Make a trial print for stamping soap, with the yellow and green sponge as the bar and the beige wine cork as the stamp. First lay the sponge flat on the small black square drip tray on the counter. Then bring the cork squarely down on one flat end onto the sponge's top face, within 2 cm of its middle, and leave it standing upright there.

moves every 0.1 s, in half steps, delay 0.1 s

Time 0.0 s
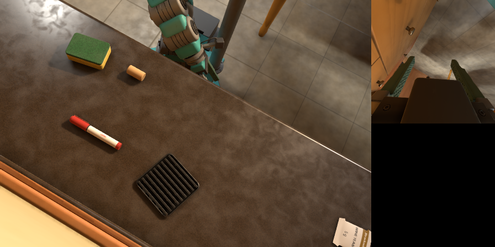C570 R547744366556577470506532594080e490685445

hold
R497494499
R497480499e500482500
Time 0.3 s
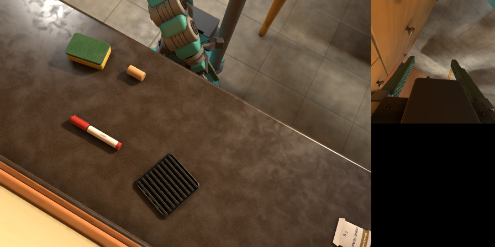C570 R547744366556577470506532594080e490685445

R499464498e500466500
R500454500e500458500
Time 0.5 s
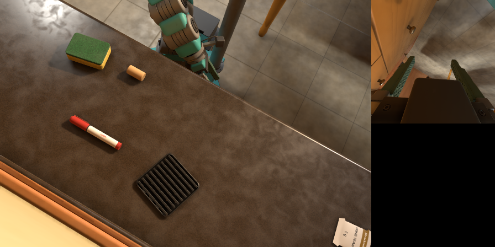C570 R546741366556577470506532594080e490683445

R498452501e501458502
R497456499e503458501
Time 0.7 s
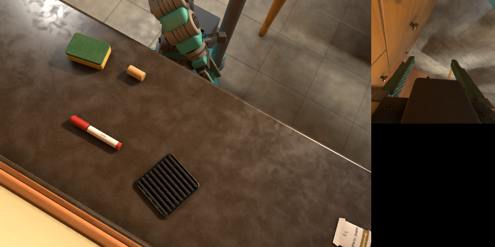C570 R546734366556577470506533594080e491676446

R499460498e502460499
R500462500e500462500
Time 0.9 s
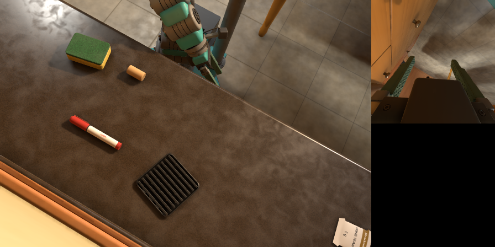C570 R546731366556577470506533594080e491674446

R498464501e498464501
R498470501e497466499
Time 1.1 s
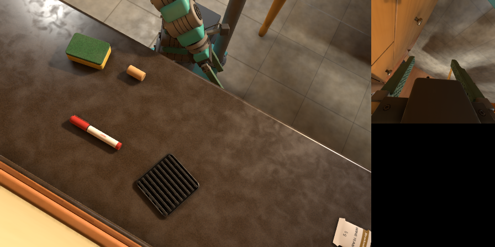C570 R546726366556577470506533594080e491668446

R500484500e497476499
hold
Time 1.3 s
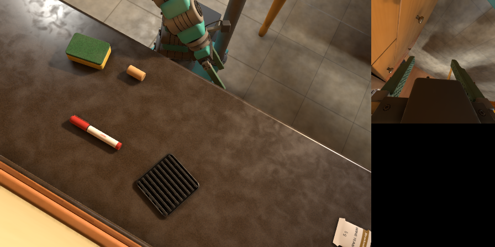C570 R547724366556577470506532594080e491666445

hold
hold
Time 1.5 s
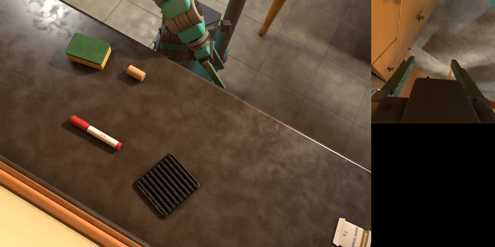C570 R547724366556577470506533594080e490665445

hold
hold
Re482506496
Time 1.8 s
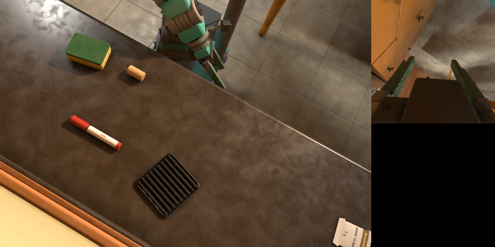C570 R547724366556577470506533594080e490665445

Re460516489
Re452520485
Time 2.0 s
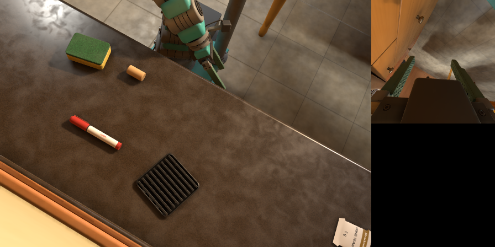C570 R547724366556577470506533594080e486666444

Re454522482
Re455524480
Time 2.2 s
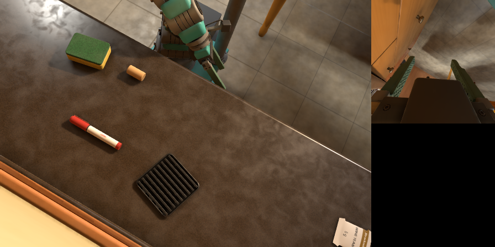C570 R547724366556577470506533594080e481669442

Re456526477
Re460526476
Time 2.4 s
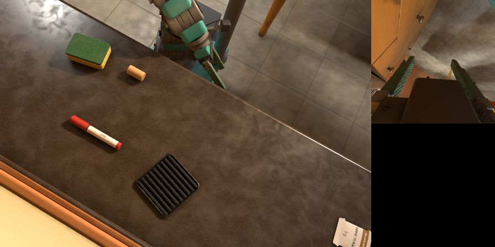C570 R547724366556577470506533594080e476672440

R494494500499502503500e475514488
R484480503493506509500e498492520
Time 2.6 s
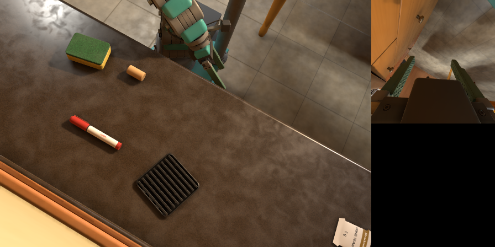C570 R546724366556577470506533594080e473674438

R473464507486510515500e521470548
R463450511485514522500e536458566
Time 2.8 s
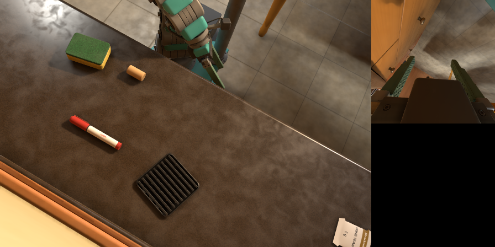C570 R544721367552578465507536593080e475671443

R456440513484516527500e548452570
R453436516487518530500e557454565
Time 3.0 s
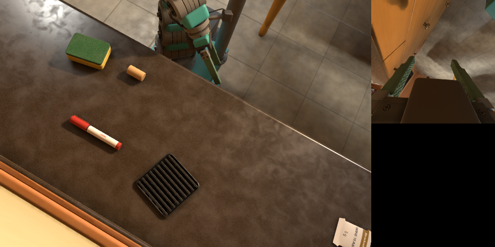C570 R541716368545580460508541591080e477668447

R450434515490518531500
R449434511494516532500
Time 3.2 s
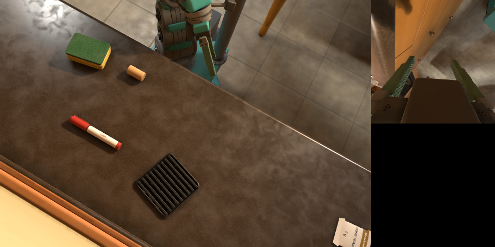C570 R534707370530582451510548587080e486661458

R444436509497516533500
R437442503501516534500
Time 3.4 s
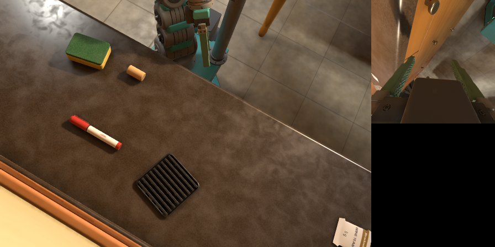C570 R530701371520583448509551585080e490659460

R432444492503518533500e552468486
R426450483506518534500e549468470
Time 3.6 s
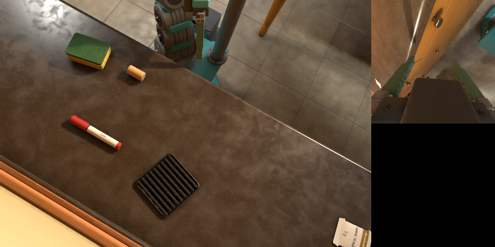C570 R522693372503585447508553585080e499654460

R423460474509518533500e548470456
R420468466511518532500e546474444
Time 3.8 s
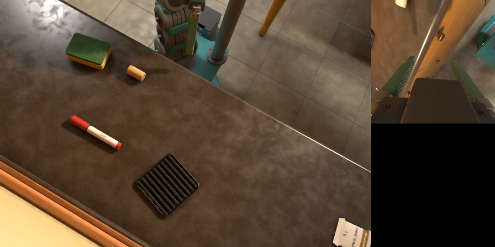C570 R516689371492585448507552585080e501652458

R420478460514518533500e546478433
R420482458515518531500e553480428
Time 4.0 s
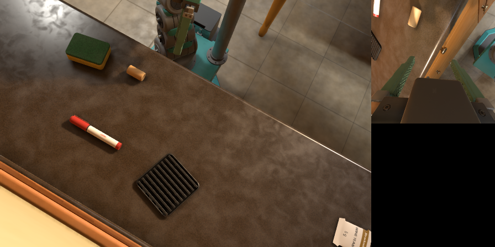C570 R505684366476585454506549587080e508648449

R418486461519518529500e556484423
R414490466521518529500
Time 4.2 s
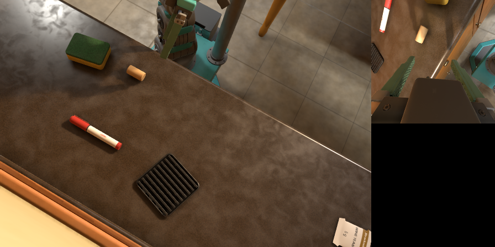C570 R497682362463585461507544589080e514646441

R410492474522518526500
R409496483523518524500e525498419
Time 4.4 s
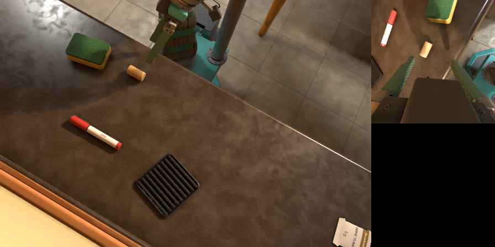C570 R490681359455583468508539592080e516646436

R408500492526516520500e529502420
R407502501530516519500e527504419
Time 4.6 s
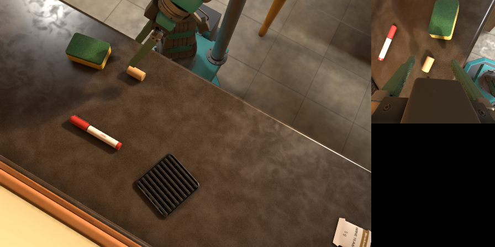C570 R481680357446581478511532594080e518645428

R412502509529518515500e518506419
R424506514530518513500e515510423
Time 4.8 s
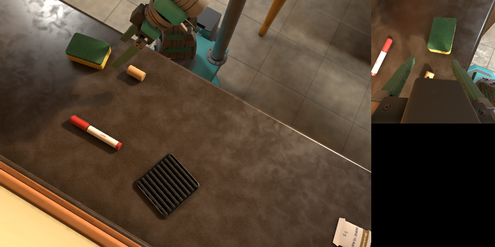C570 R471680357440579491515523596080e521645419

R436506518529516509500e515514427
R452504515523512505500e519516434
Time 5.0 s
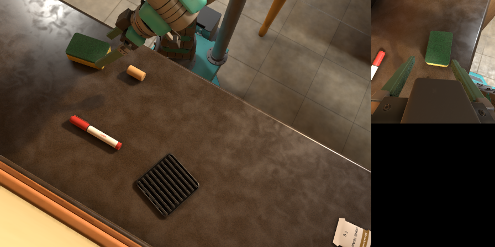C570 R463681358436577504521513597080e522646410

R466502512516510503500e520518442
R482500508510506503500e515514463
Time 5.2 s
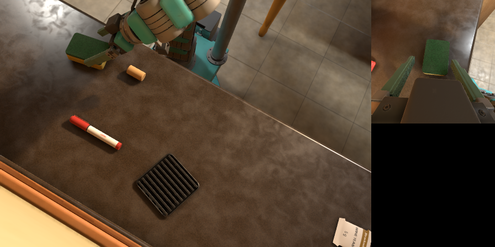C570 R458681360435575514525504597080e524648403

R492500503e505506485
hold
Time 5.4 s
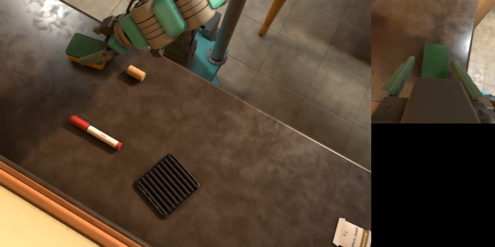C570 R455682361435573519528500596080e526650398

hold
hold
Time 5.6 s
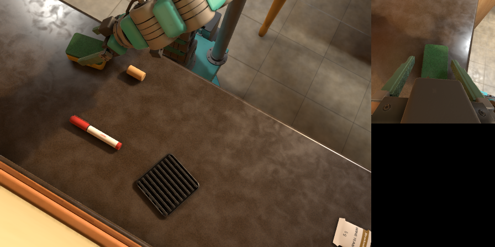C570 R455681361434573519528500596080e526650398

R499500503
hold
R498498505
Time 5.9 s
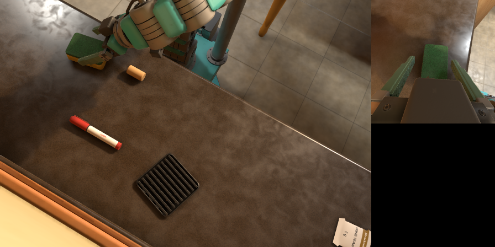C570 R455682361434573519528500596080e526650398

hold
hold
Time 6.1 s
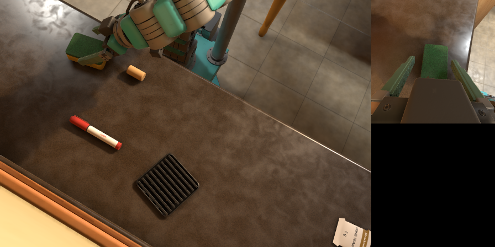C570 R455682361434573519528500596080e526650398

hold
R503504503
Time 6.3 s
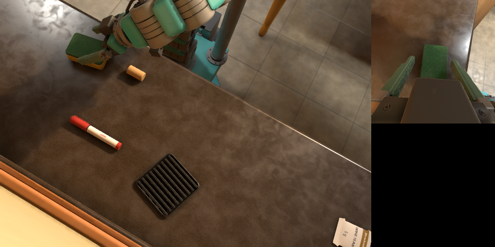C570 R455681361434573519528500596080e526650398

R506510506499502498500
R501518508
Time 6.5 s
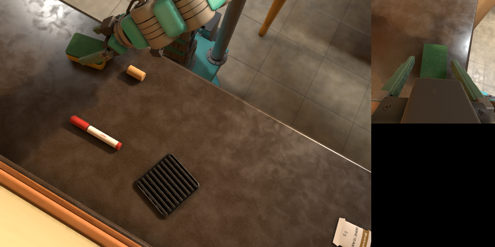C570 R456683362435573519528500596080e527650399

R492526507
R486532507
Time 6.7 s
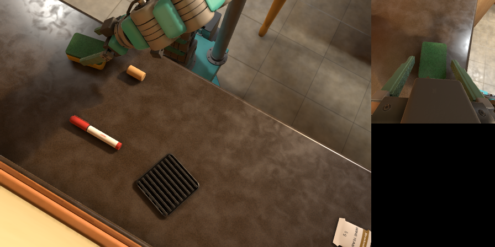C570 R455685362435574519529500596080e527650399

R481534507
R483524506
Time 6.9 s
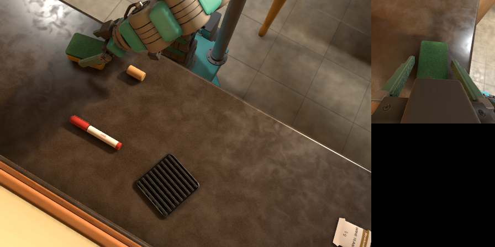C570 R453689363435574519529500596080e526651401

R489516504
hold
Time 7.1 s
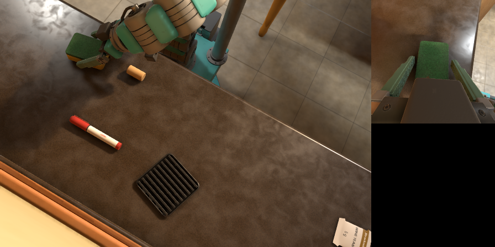C570 R452691363435574519529500596080e526651401

hold
R498500501500500500478
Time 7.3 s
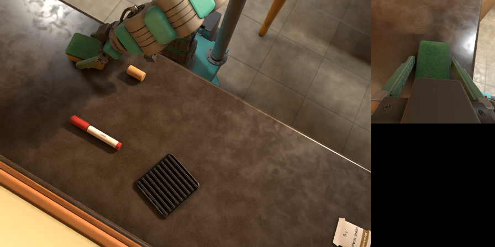C570 R452692363435574519529500596080e526651401

hold
hold
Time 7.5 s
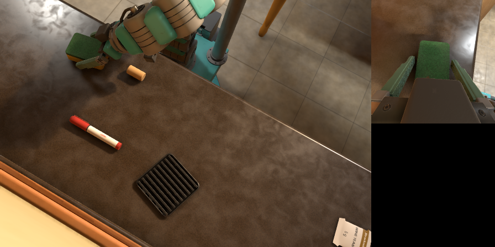C570 R452692363435573519529500596080e526651401

hold
hold
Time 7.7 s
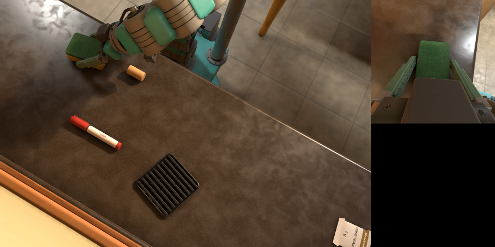C570 R452692363435573519529500596070e526651401

hold
R499498503499500498497
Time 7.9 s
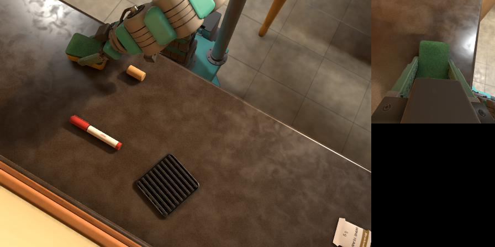C570 R452692363435573519529500596059e526651401

hold
hold
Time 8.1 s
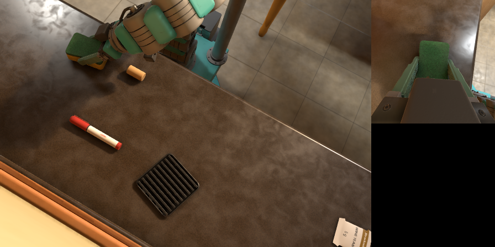C570 R452691364436574519529500596057e525651402

hold
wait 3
R501472497500492500500
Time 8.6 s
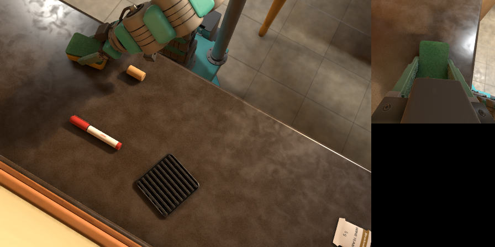C570 R452691364436574519529500596057e525651402

R506446487500484500500
R508458480500486500500
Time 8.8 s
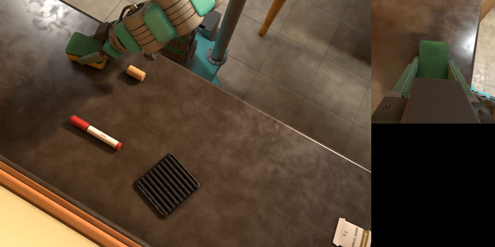C570 R452689363435574518526500596057e525650402

R506484487
hold
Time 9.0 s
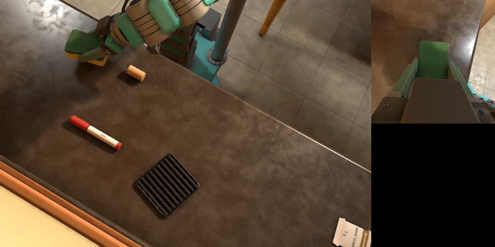C570 R453684360434574514520500598057e525649402

R499500503
hold
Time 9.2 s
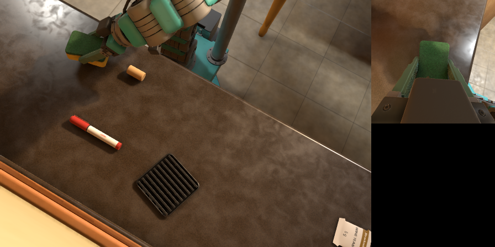C570 R454684360434574514520500598057e525649402

R502494495500498500500
R512482481500492500500
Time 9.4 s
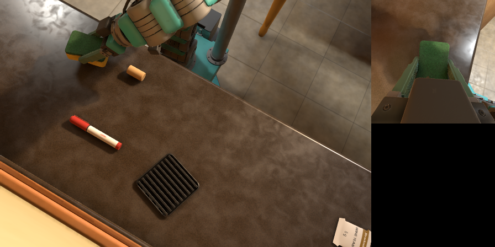C570 R454683360434574514520500598057e525649402

R524476460500484500500
R537478436498478501500
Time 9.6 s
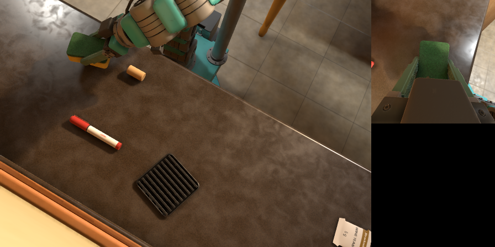C570 R457681356433574510514500599057e526649400

R546486420498476501500
R550494413500474500500
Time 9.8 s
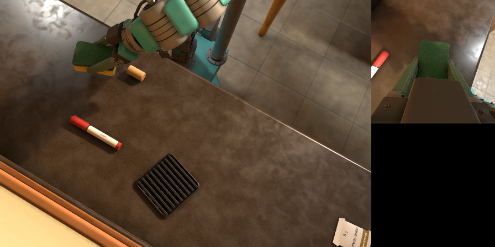C570 R462679347433574503505500600057e528649396

R552498412500472500500
R551498415500472500500
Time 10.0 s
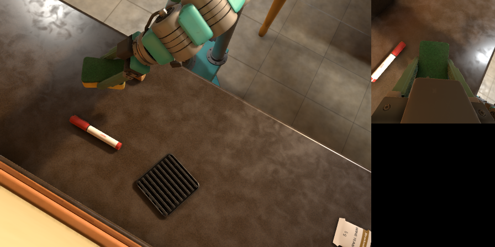C570 R468679337433574497495500600057e529650392

R553498414500474500500
R552500412498474501500
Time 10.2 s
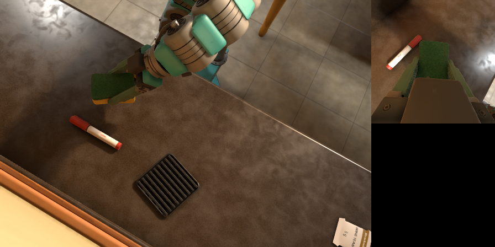C570 R472678329433574492487499599057e530651390

R551502415497472499500
R551498416497472499500
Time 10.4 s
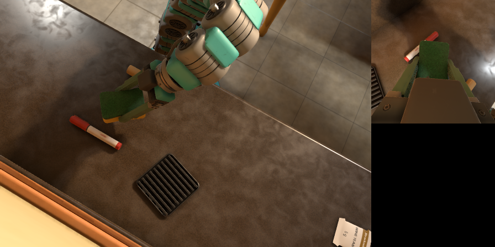C570 R480679317435574483475500597057e532653382

R551500416500474500500
R552500418500474500500
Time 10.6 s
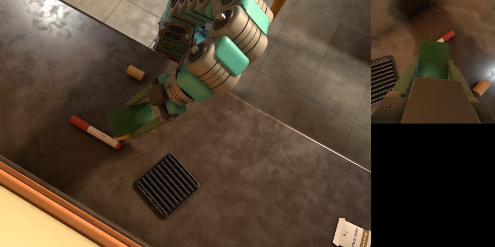C570 R484679310436574478467500595057e532654380

R549502422500474500500
R546498425498476501500
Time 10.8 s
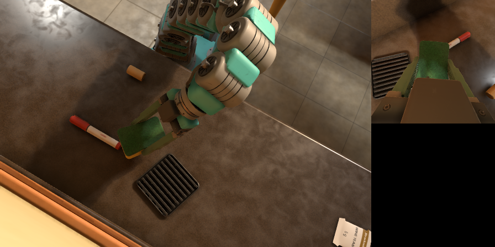C570 R492679299439574471456499590057e533658370

R545500427497478499500
R544504432497476499500e522516460
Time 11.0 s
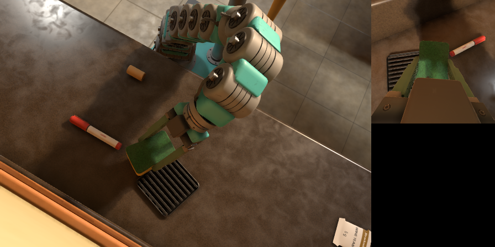C570 R497679290442574466449500586057e534660364

R541510437498474501500e517514469
R534512452499476503500e506504494
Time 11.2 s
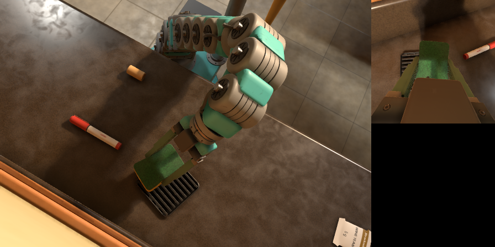C570 R502681283446574460441500580057e536662360

R516520473499482503500
R507516491498486501500
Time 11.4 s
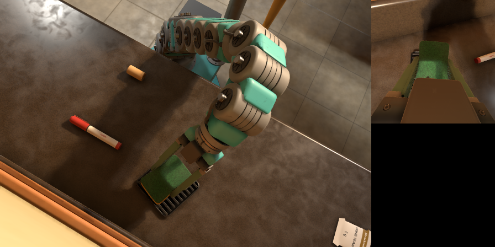C570 R504682279448574457436499577057e536662360

R503506501
hold
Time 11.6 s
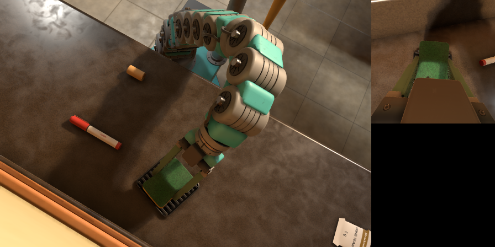C570 R504684279450573455433500574057e535660364

hold
hold
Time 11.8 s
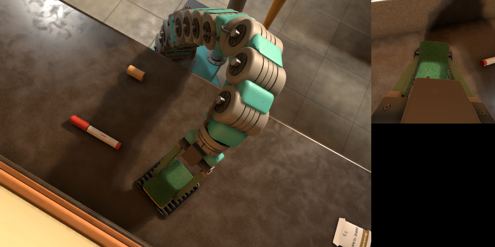C570 R504684279450574455433500574057e535660364

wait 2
R497496503
hold
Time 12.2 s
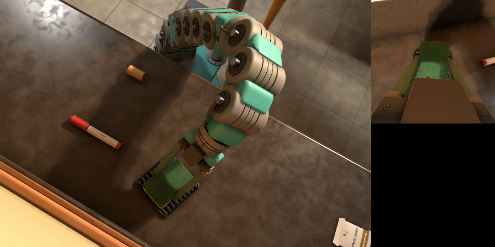C570 R504684279450574455433500574057e535660364

hold
R501502502
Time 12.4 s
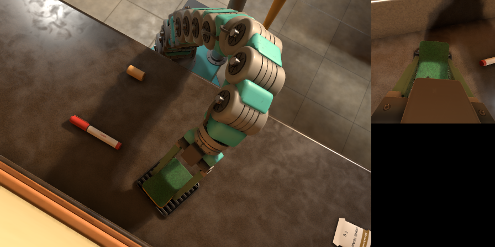C570 R504684279450574455433500574057e535660364

R501514502
R501526504
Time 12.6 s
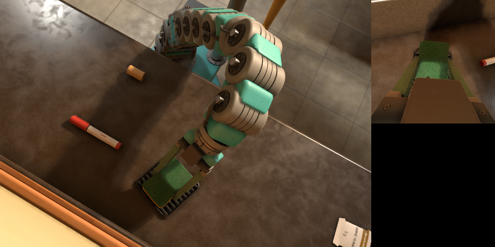C570 R504684279450574455433500574057e535660364

R499522504
R499512504499500498521
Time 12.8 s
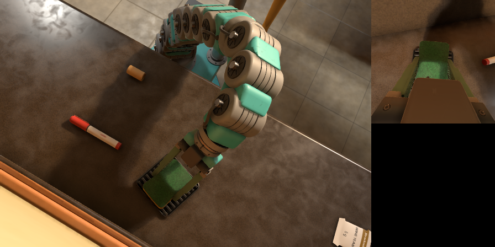C570 R504688279450574455433499574057e534659367

R499504503
R499500503500500500500
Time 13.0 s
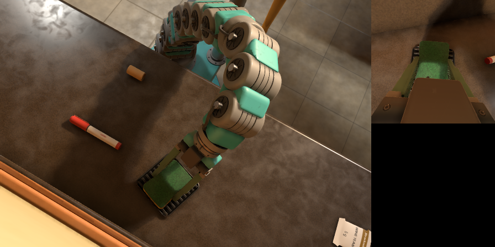C570 R504689279450574455433500574057e534659367

hold
hold
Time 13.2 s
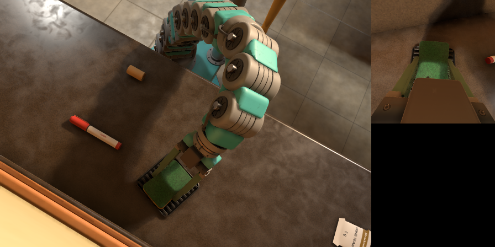C570 R504689279450574455433500574061e534659367

hold
hold
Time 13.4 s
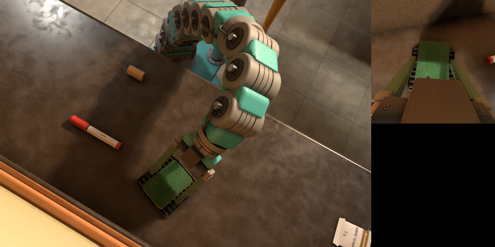C570 R504689279450574455433500574078e534659367

hold
R505480507500490500500
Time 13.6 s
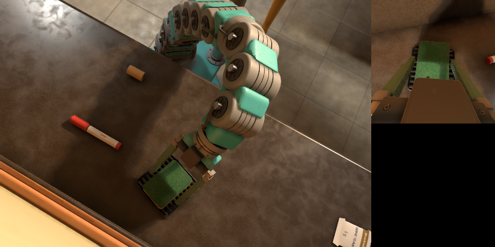C570 R504689279450574455433500574078e534659367

R511462513500480500500
R508452529498470501500
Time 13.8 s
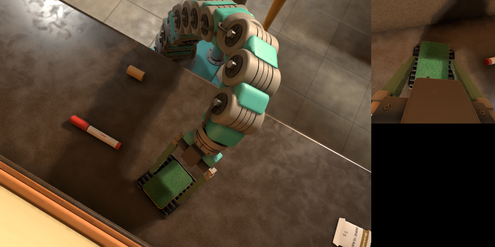C570 R505687279452574452429500571078e534658368

R500454542498464501500
R489462559500462500500
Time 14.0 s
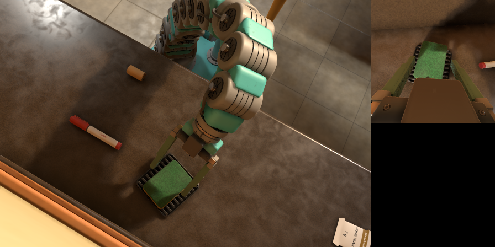C570 R506682283458573446421500561078e531655374

R481476566500462500500
R477486567500462500500
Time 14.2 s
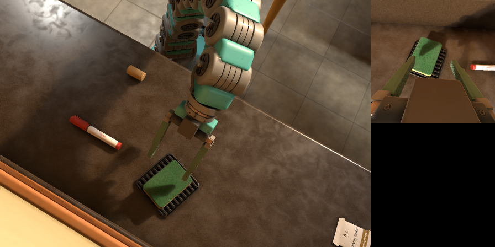C570 R504678290466573441413500549078e525651384

R475496568499462498496
R474498566499462498500
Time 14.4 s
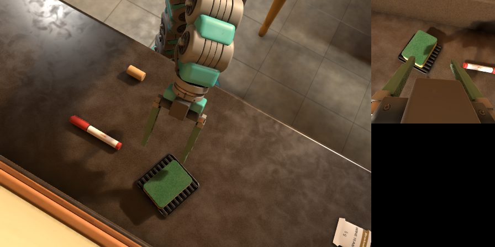C570 R502677297475573436407500536078e517648396

R473500569502462499492
R473500569500464500500
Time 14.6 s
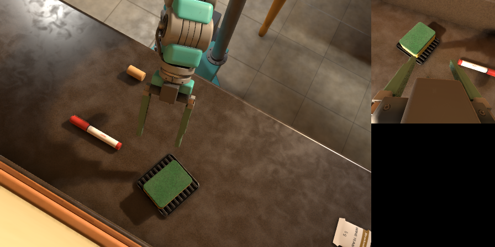C570 R498677306488573433402500518070e503647410

R472504567500464500496
R473502569500462500500
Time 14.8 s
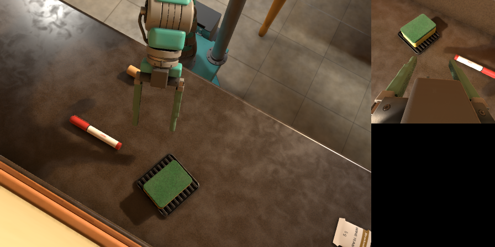C570 R495678314497572431400500504066e493649418

R473502569502462499497e407526549
R473502569502462499500
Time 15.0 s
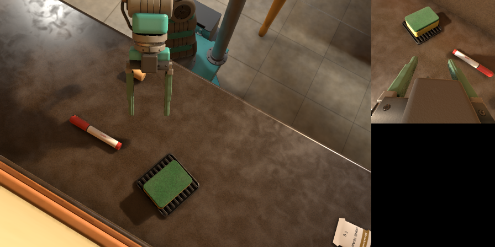C570 R492678321508572431401500489063e483652425

R471502569502462499496
R471504569503464501500
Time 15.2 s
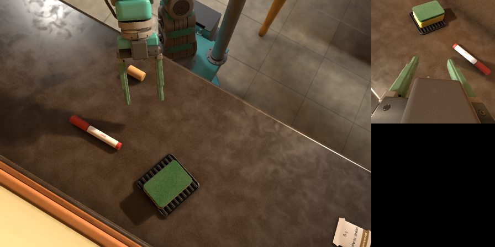C570 R490678327515572433402500478060e477654427

R473502569501464502496
R472504571502462499500
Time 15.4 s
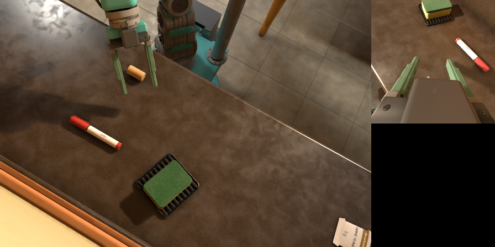C570 R486679337527572436408499461055e466659433

R473506569502462499500
R477508563503464501500
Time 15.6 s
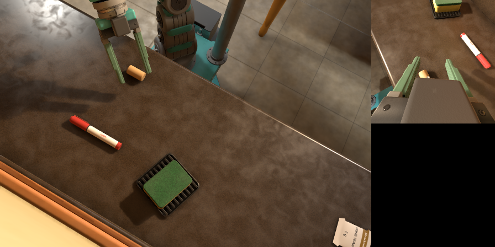C570 R484679342534572439413500451055e462661434

R483512555503464501500
R494516532503468501500
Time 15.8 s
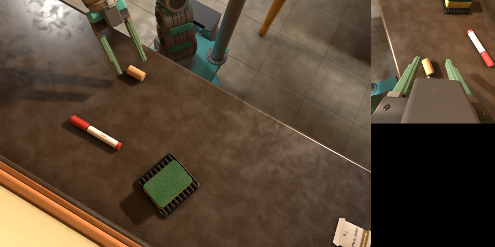C570 R481681351544572446423500436055e453666436

R504518511503476501500
R505512502503488501500
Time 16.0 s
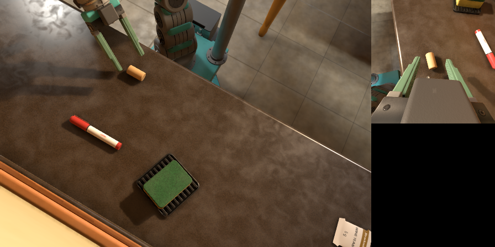C570 R482683352548572450428500430055e451667435

hold
R500498500500500500500
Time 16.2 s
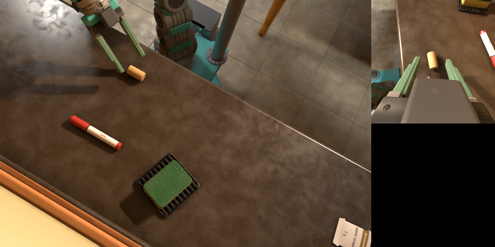C570 R482684352550572452431500428055e450668434

hold
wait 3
R501500497
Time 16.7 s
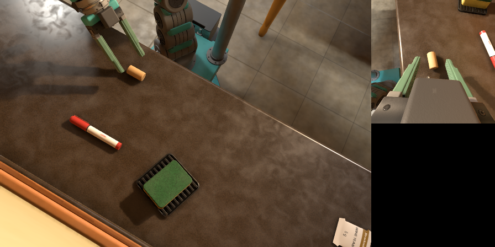C570 R482684352550572452431500428055e450668434

hold
hold
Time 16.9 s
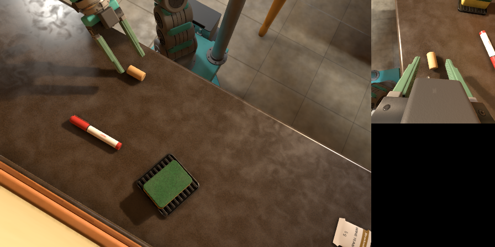C570 R482684352550572452431500428055e450668433

hold
R506514498503500501500
R511528494503498503500
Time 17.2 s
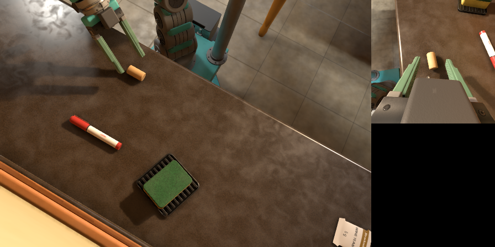C570 R482684352550572452431500428055e450669433

R514534491
R516532490e490524495
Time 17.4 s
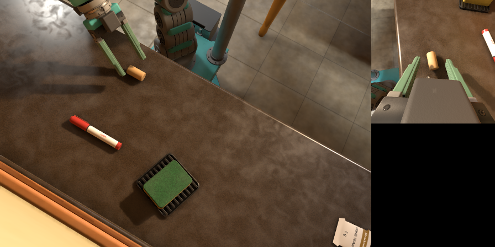C570 R483687351549573453431500428055e450669433

R512522492
R506512494
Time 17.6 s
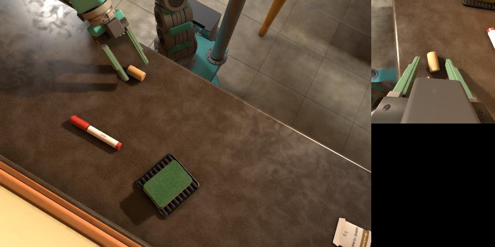C570 R485691350549574454431500427055e449673432

R505508496
hold
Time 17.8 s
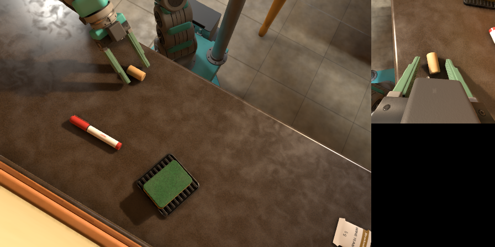C570 R485692349549574453431500427055e449673432

hold
R500500500500500500464
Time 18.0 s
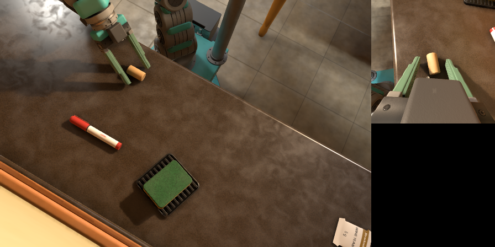C570 R486693349549574453431500427055e449673432

hold
hold
hold
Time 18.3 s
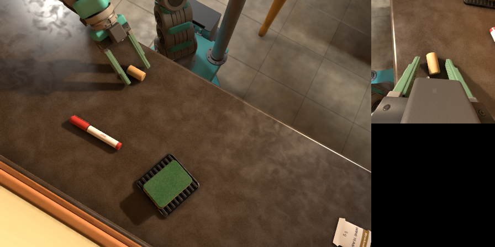C570 R485693349549573453431500427052e449673432

hold
hold
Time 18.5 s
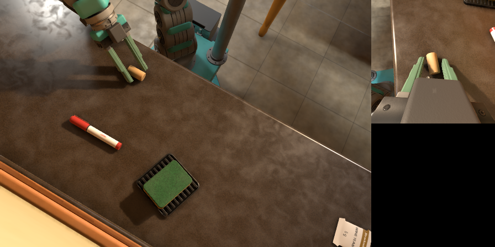C570 R485693349549574453431500427029e449673432

hold
R503500501500500500493
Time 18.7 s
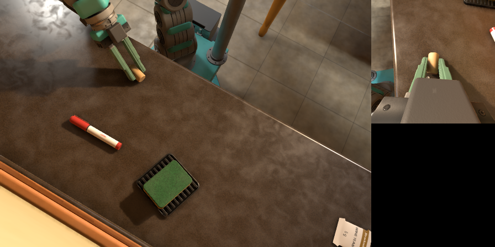C570 R485693349549574453431500427023e449673432

hold
hold
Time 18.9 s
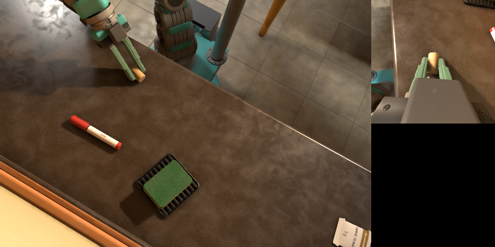C570 R486693349549573453431500427023e449673432

hold
hold
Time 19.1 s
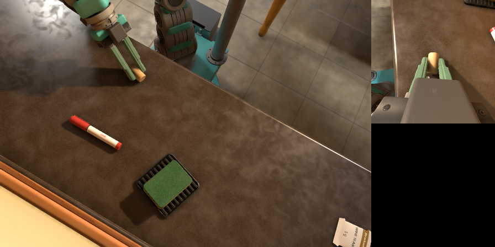C570 R486693349549573453431500427022e449673432

hold
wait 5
R499490498494496506500
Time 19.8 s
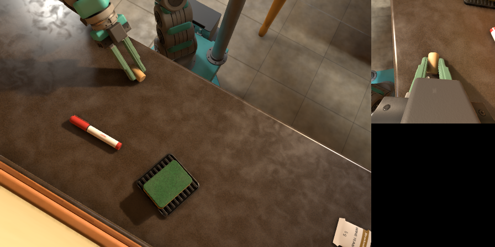C570 R486693349549573453431500427022e449673432

R499476498488492513500
R501464496483488519500
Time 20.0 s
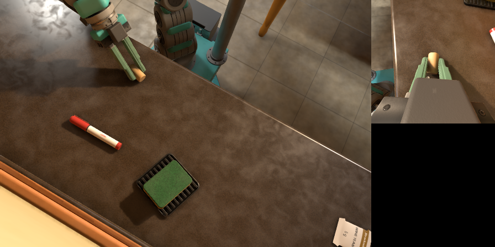C570 R485691349548574452433495426022e449672432

R501458491480486522500
R504460482478484522500
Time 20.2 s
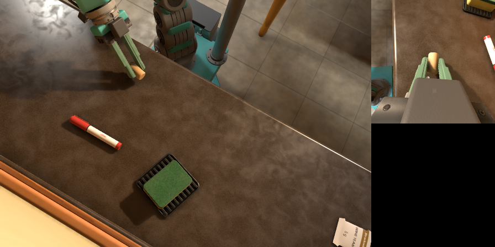C570 R485687348545574449438485423022e451669432

R508464474477484525500
R512472466479484524500
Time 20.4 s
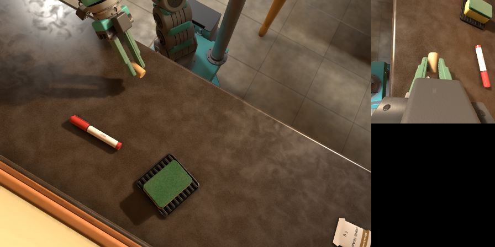C570 R486683346541573446444473421022e454666431

R512476462480486526500
R511482458480486526500
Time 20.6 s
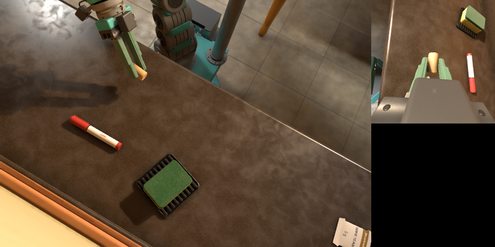C570 R487680342537573443452462420022e456664429

R513486457480486528500
R513490457483486529500
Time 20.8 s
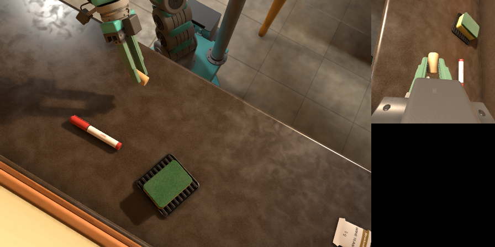C570 R488678338534573440459454421022e458663428

R515494457485486529500
R514496455485486529500
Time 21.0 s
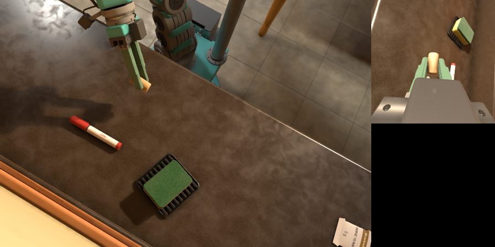C570 R490677334529572437469445422022e461661426

R513496457487486530500
R513498459488486532500
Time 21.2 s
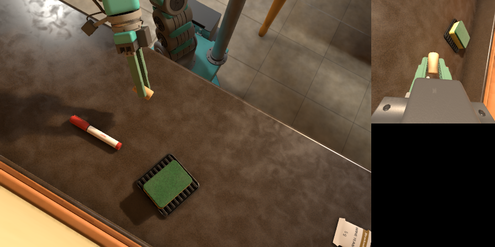C570 R491677328525572435480438424022e464660423

R513498457488484532500
R513496457490484531500
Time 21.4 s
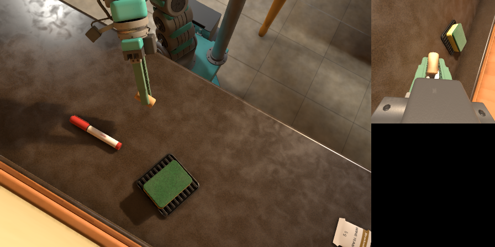C570 R493677324519572433492433426022e467659420

R513496457492486530500
R513496459492488532500e531492468
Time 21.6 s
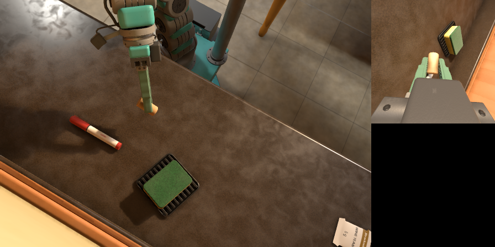C570 R494676319515571432505430428022e470658417

R511496460493486534500e532492470
R511498460495486534500e538490470
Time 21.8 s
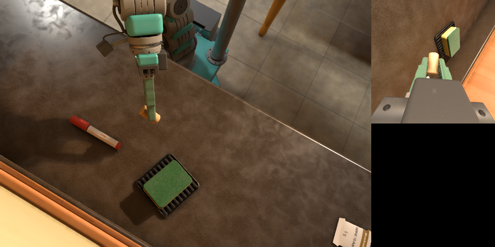C570 R496676313508571430521430432022e476656411

R511498458497488533500
R513498457497486533500
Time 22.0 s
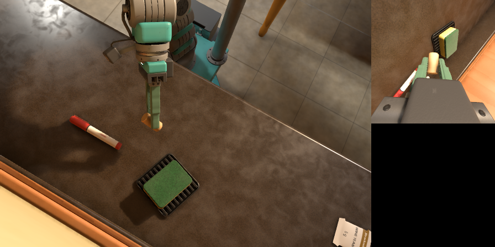C570 R497676308503571429533433434022e481655408

R513496459497486533500
R512494462499486532500
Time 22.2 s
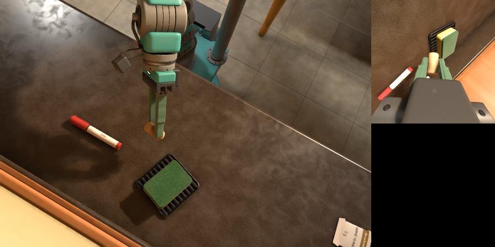C570 R498676304499571429543436436022e483654406

R511496460501488534500
R511496458501488534500
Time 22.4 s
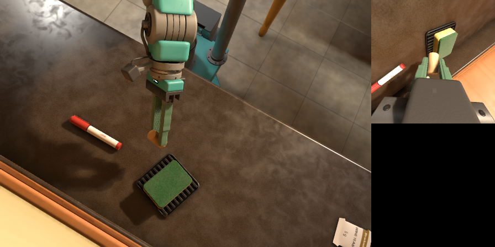C570 R500676299493570429556444439022e491653400

R511496460503486533500
R511498460505486532500
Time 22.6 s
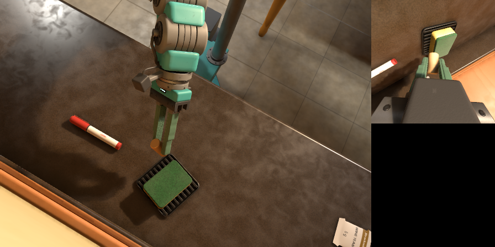C570 R501675295488570429564450441022e494653398

R511496460505488532500
R512498462506488534500
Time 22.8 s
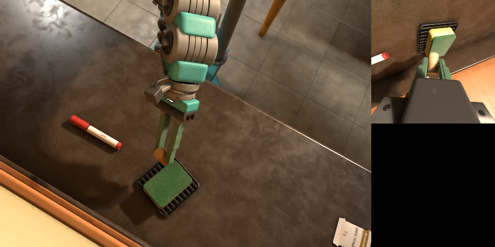C570 R503675290484570430572460444022e500652393

R512498462507488533500
R510498467509488533500
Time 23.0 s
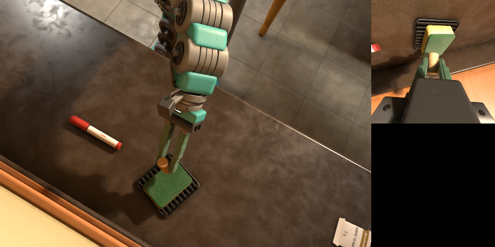C570 R504675286478569431579472446022e507653388

R507500472511488530500
R502504482509490526500
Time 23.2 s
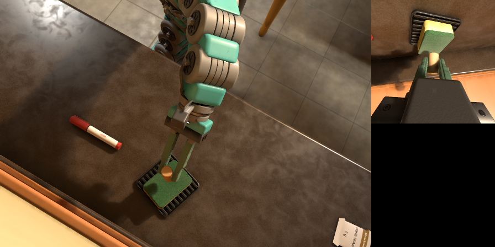C570 R505675282473569432585484450022e514653383

R499506492507492521500
R500504500504496511500
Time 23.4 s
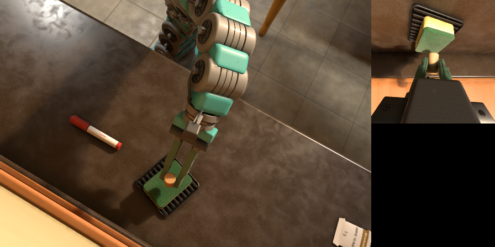C570 R506676279468568434588497453022e520655379

hold
R499498503
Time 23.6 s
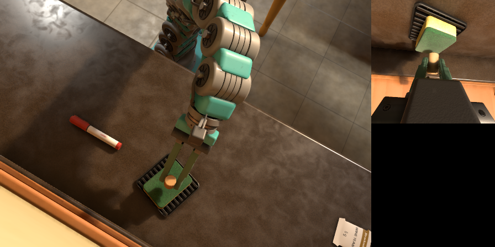C570 R506677279466568435589500454022e520655379

hold
hold
hold
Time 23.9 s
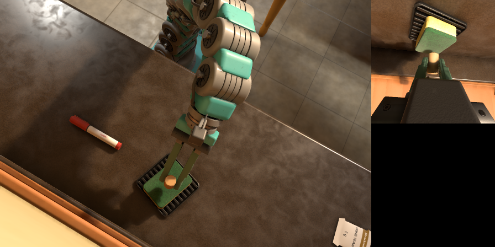C570 R506677279466568435589500454022e520655379

R499496504
R498496505
hold
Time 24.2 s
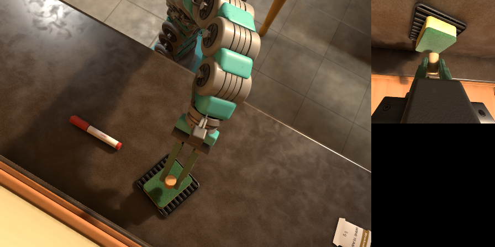C570 R506676279466568435589500454022e520655379

hold
hold
R498510505
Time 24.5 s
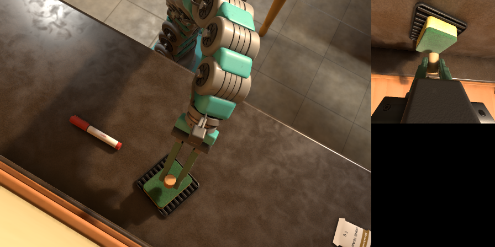C570 R506676279466568435589500454022e520655379

R498522507
R498520507
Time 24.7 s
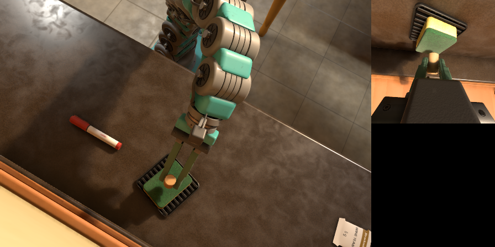C570 R506678279466568435589500454022e518655380

R499514504
hold
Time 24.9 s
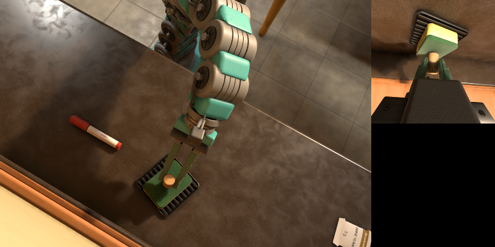C570 R506681280466568435589500454022e516655381

R501500502500500500526
hold
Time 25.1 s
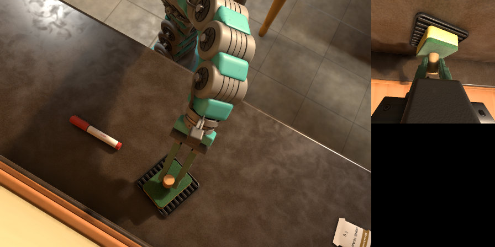C570 R506681280466568435589500454022e516655381

hold
hold
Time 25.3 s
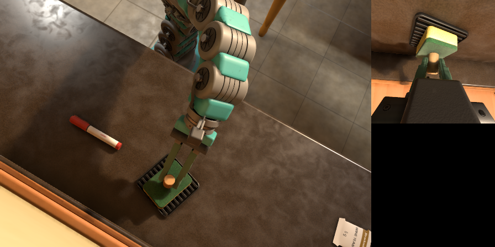C570 R506681280466568435589500454022e516655381

hold
hold
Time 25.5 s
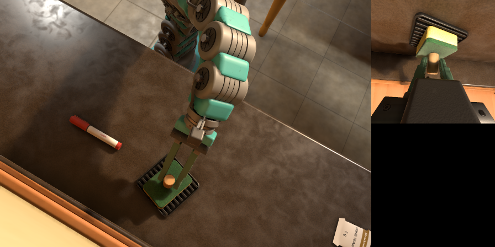C570 R506681280466568435589500454030e516655381

hold
hold
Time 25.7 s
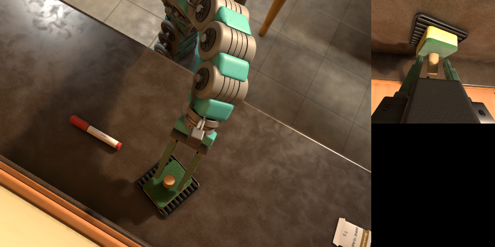C570 R506681280466568435589500454048e516655381

hold
hold
R505490513500500500512
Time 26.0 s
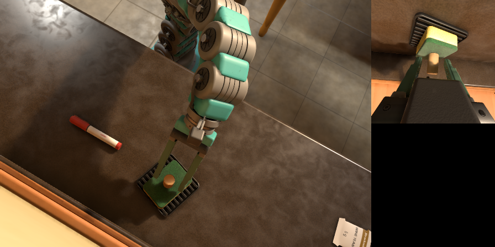C570 R506681280466568435589500454048e516655381

R512482528
R520470546
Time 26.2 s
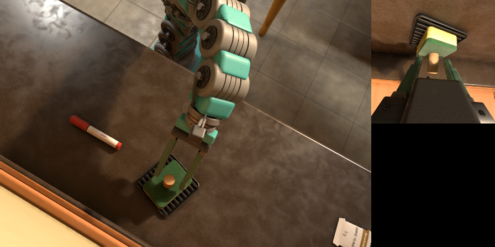C570 R507680281466568435589500454048e516655382

R529464558
R531462563
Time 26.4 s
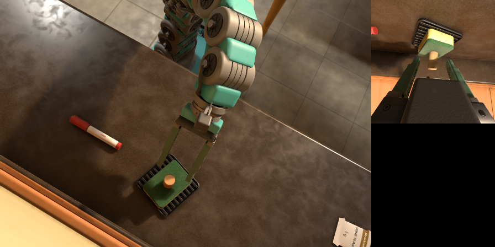C570 R510676288466567435589500454060e518652388

R530460562e509484539
R522466552e506488530
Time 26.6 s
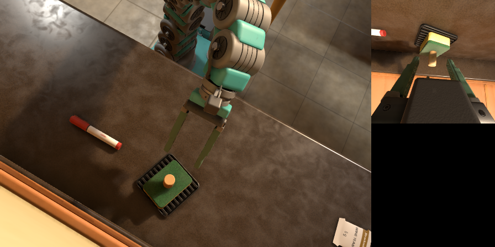C570 R513672293466567434589500454060e519650391

R515480537e509492520
R508490516e512496509
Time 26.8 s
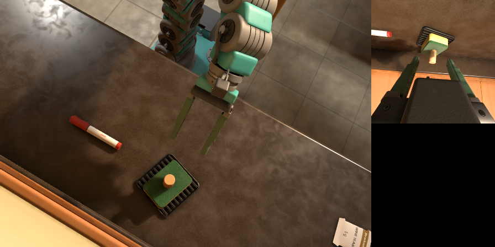C570 R516669299466567434589500454060e519648396

Re507500502
hold
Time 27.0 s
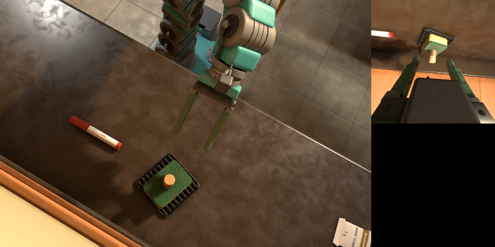C570 R516668300466568435589500454060e520648396

R499498503
hold
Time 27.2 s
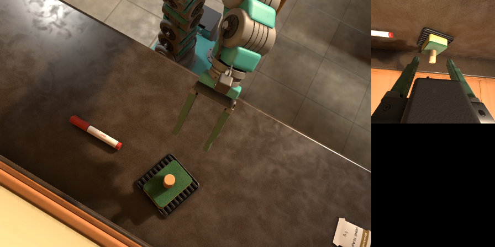C570 R516668300466568435589500454060e520648396

hold
hold
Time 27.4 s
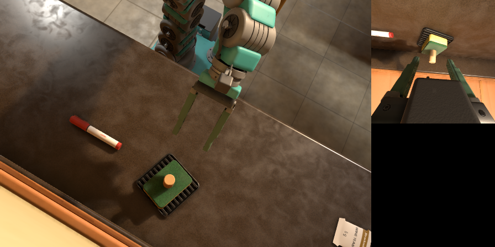C570 R516668300466568435589500454060e520648396

hold
hold
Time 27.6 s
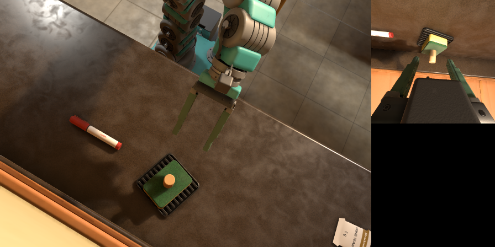C570 R516668300466568435589500454060e520648396

hold
hold
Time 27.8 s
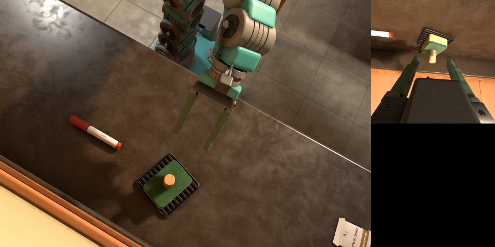C570 R516668300466568435589500454060e520648396

done
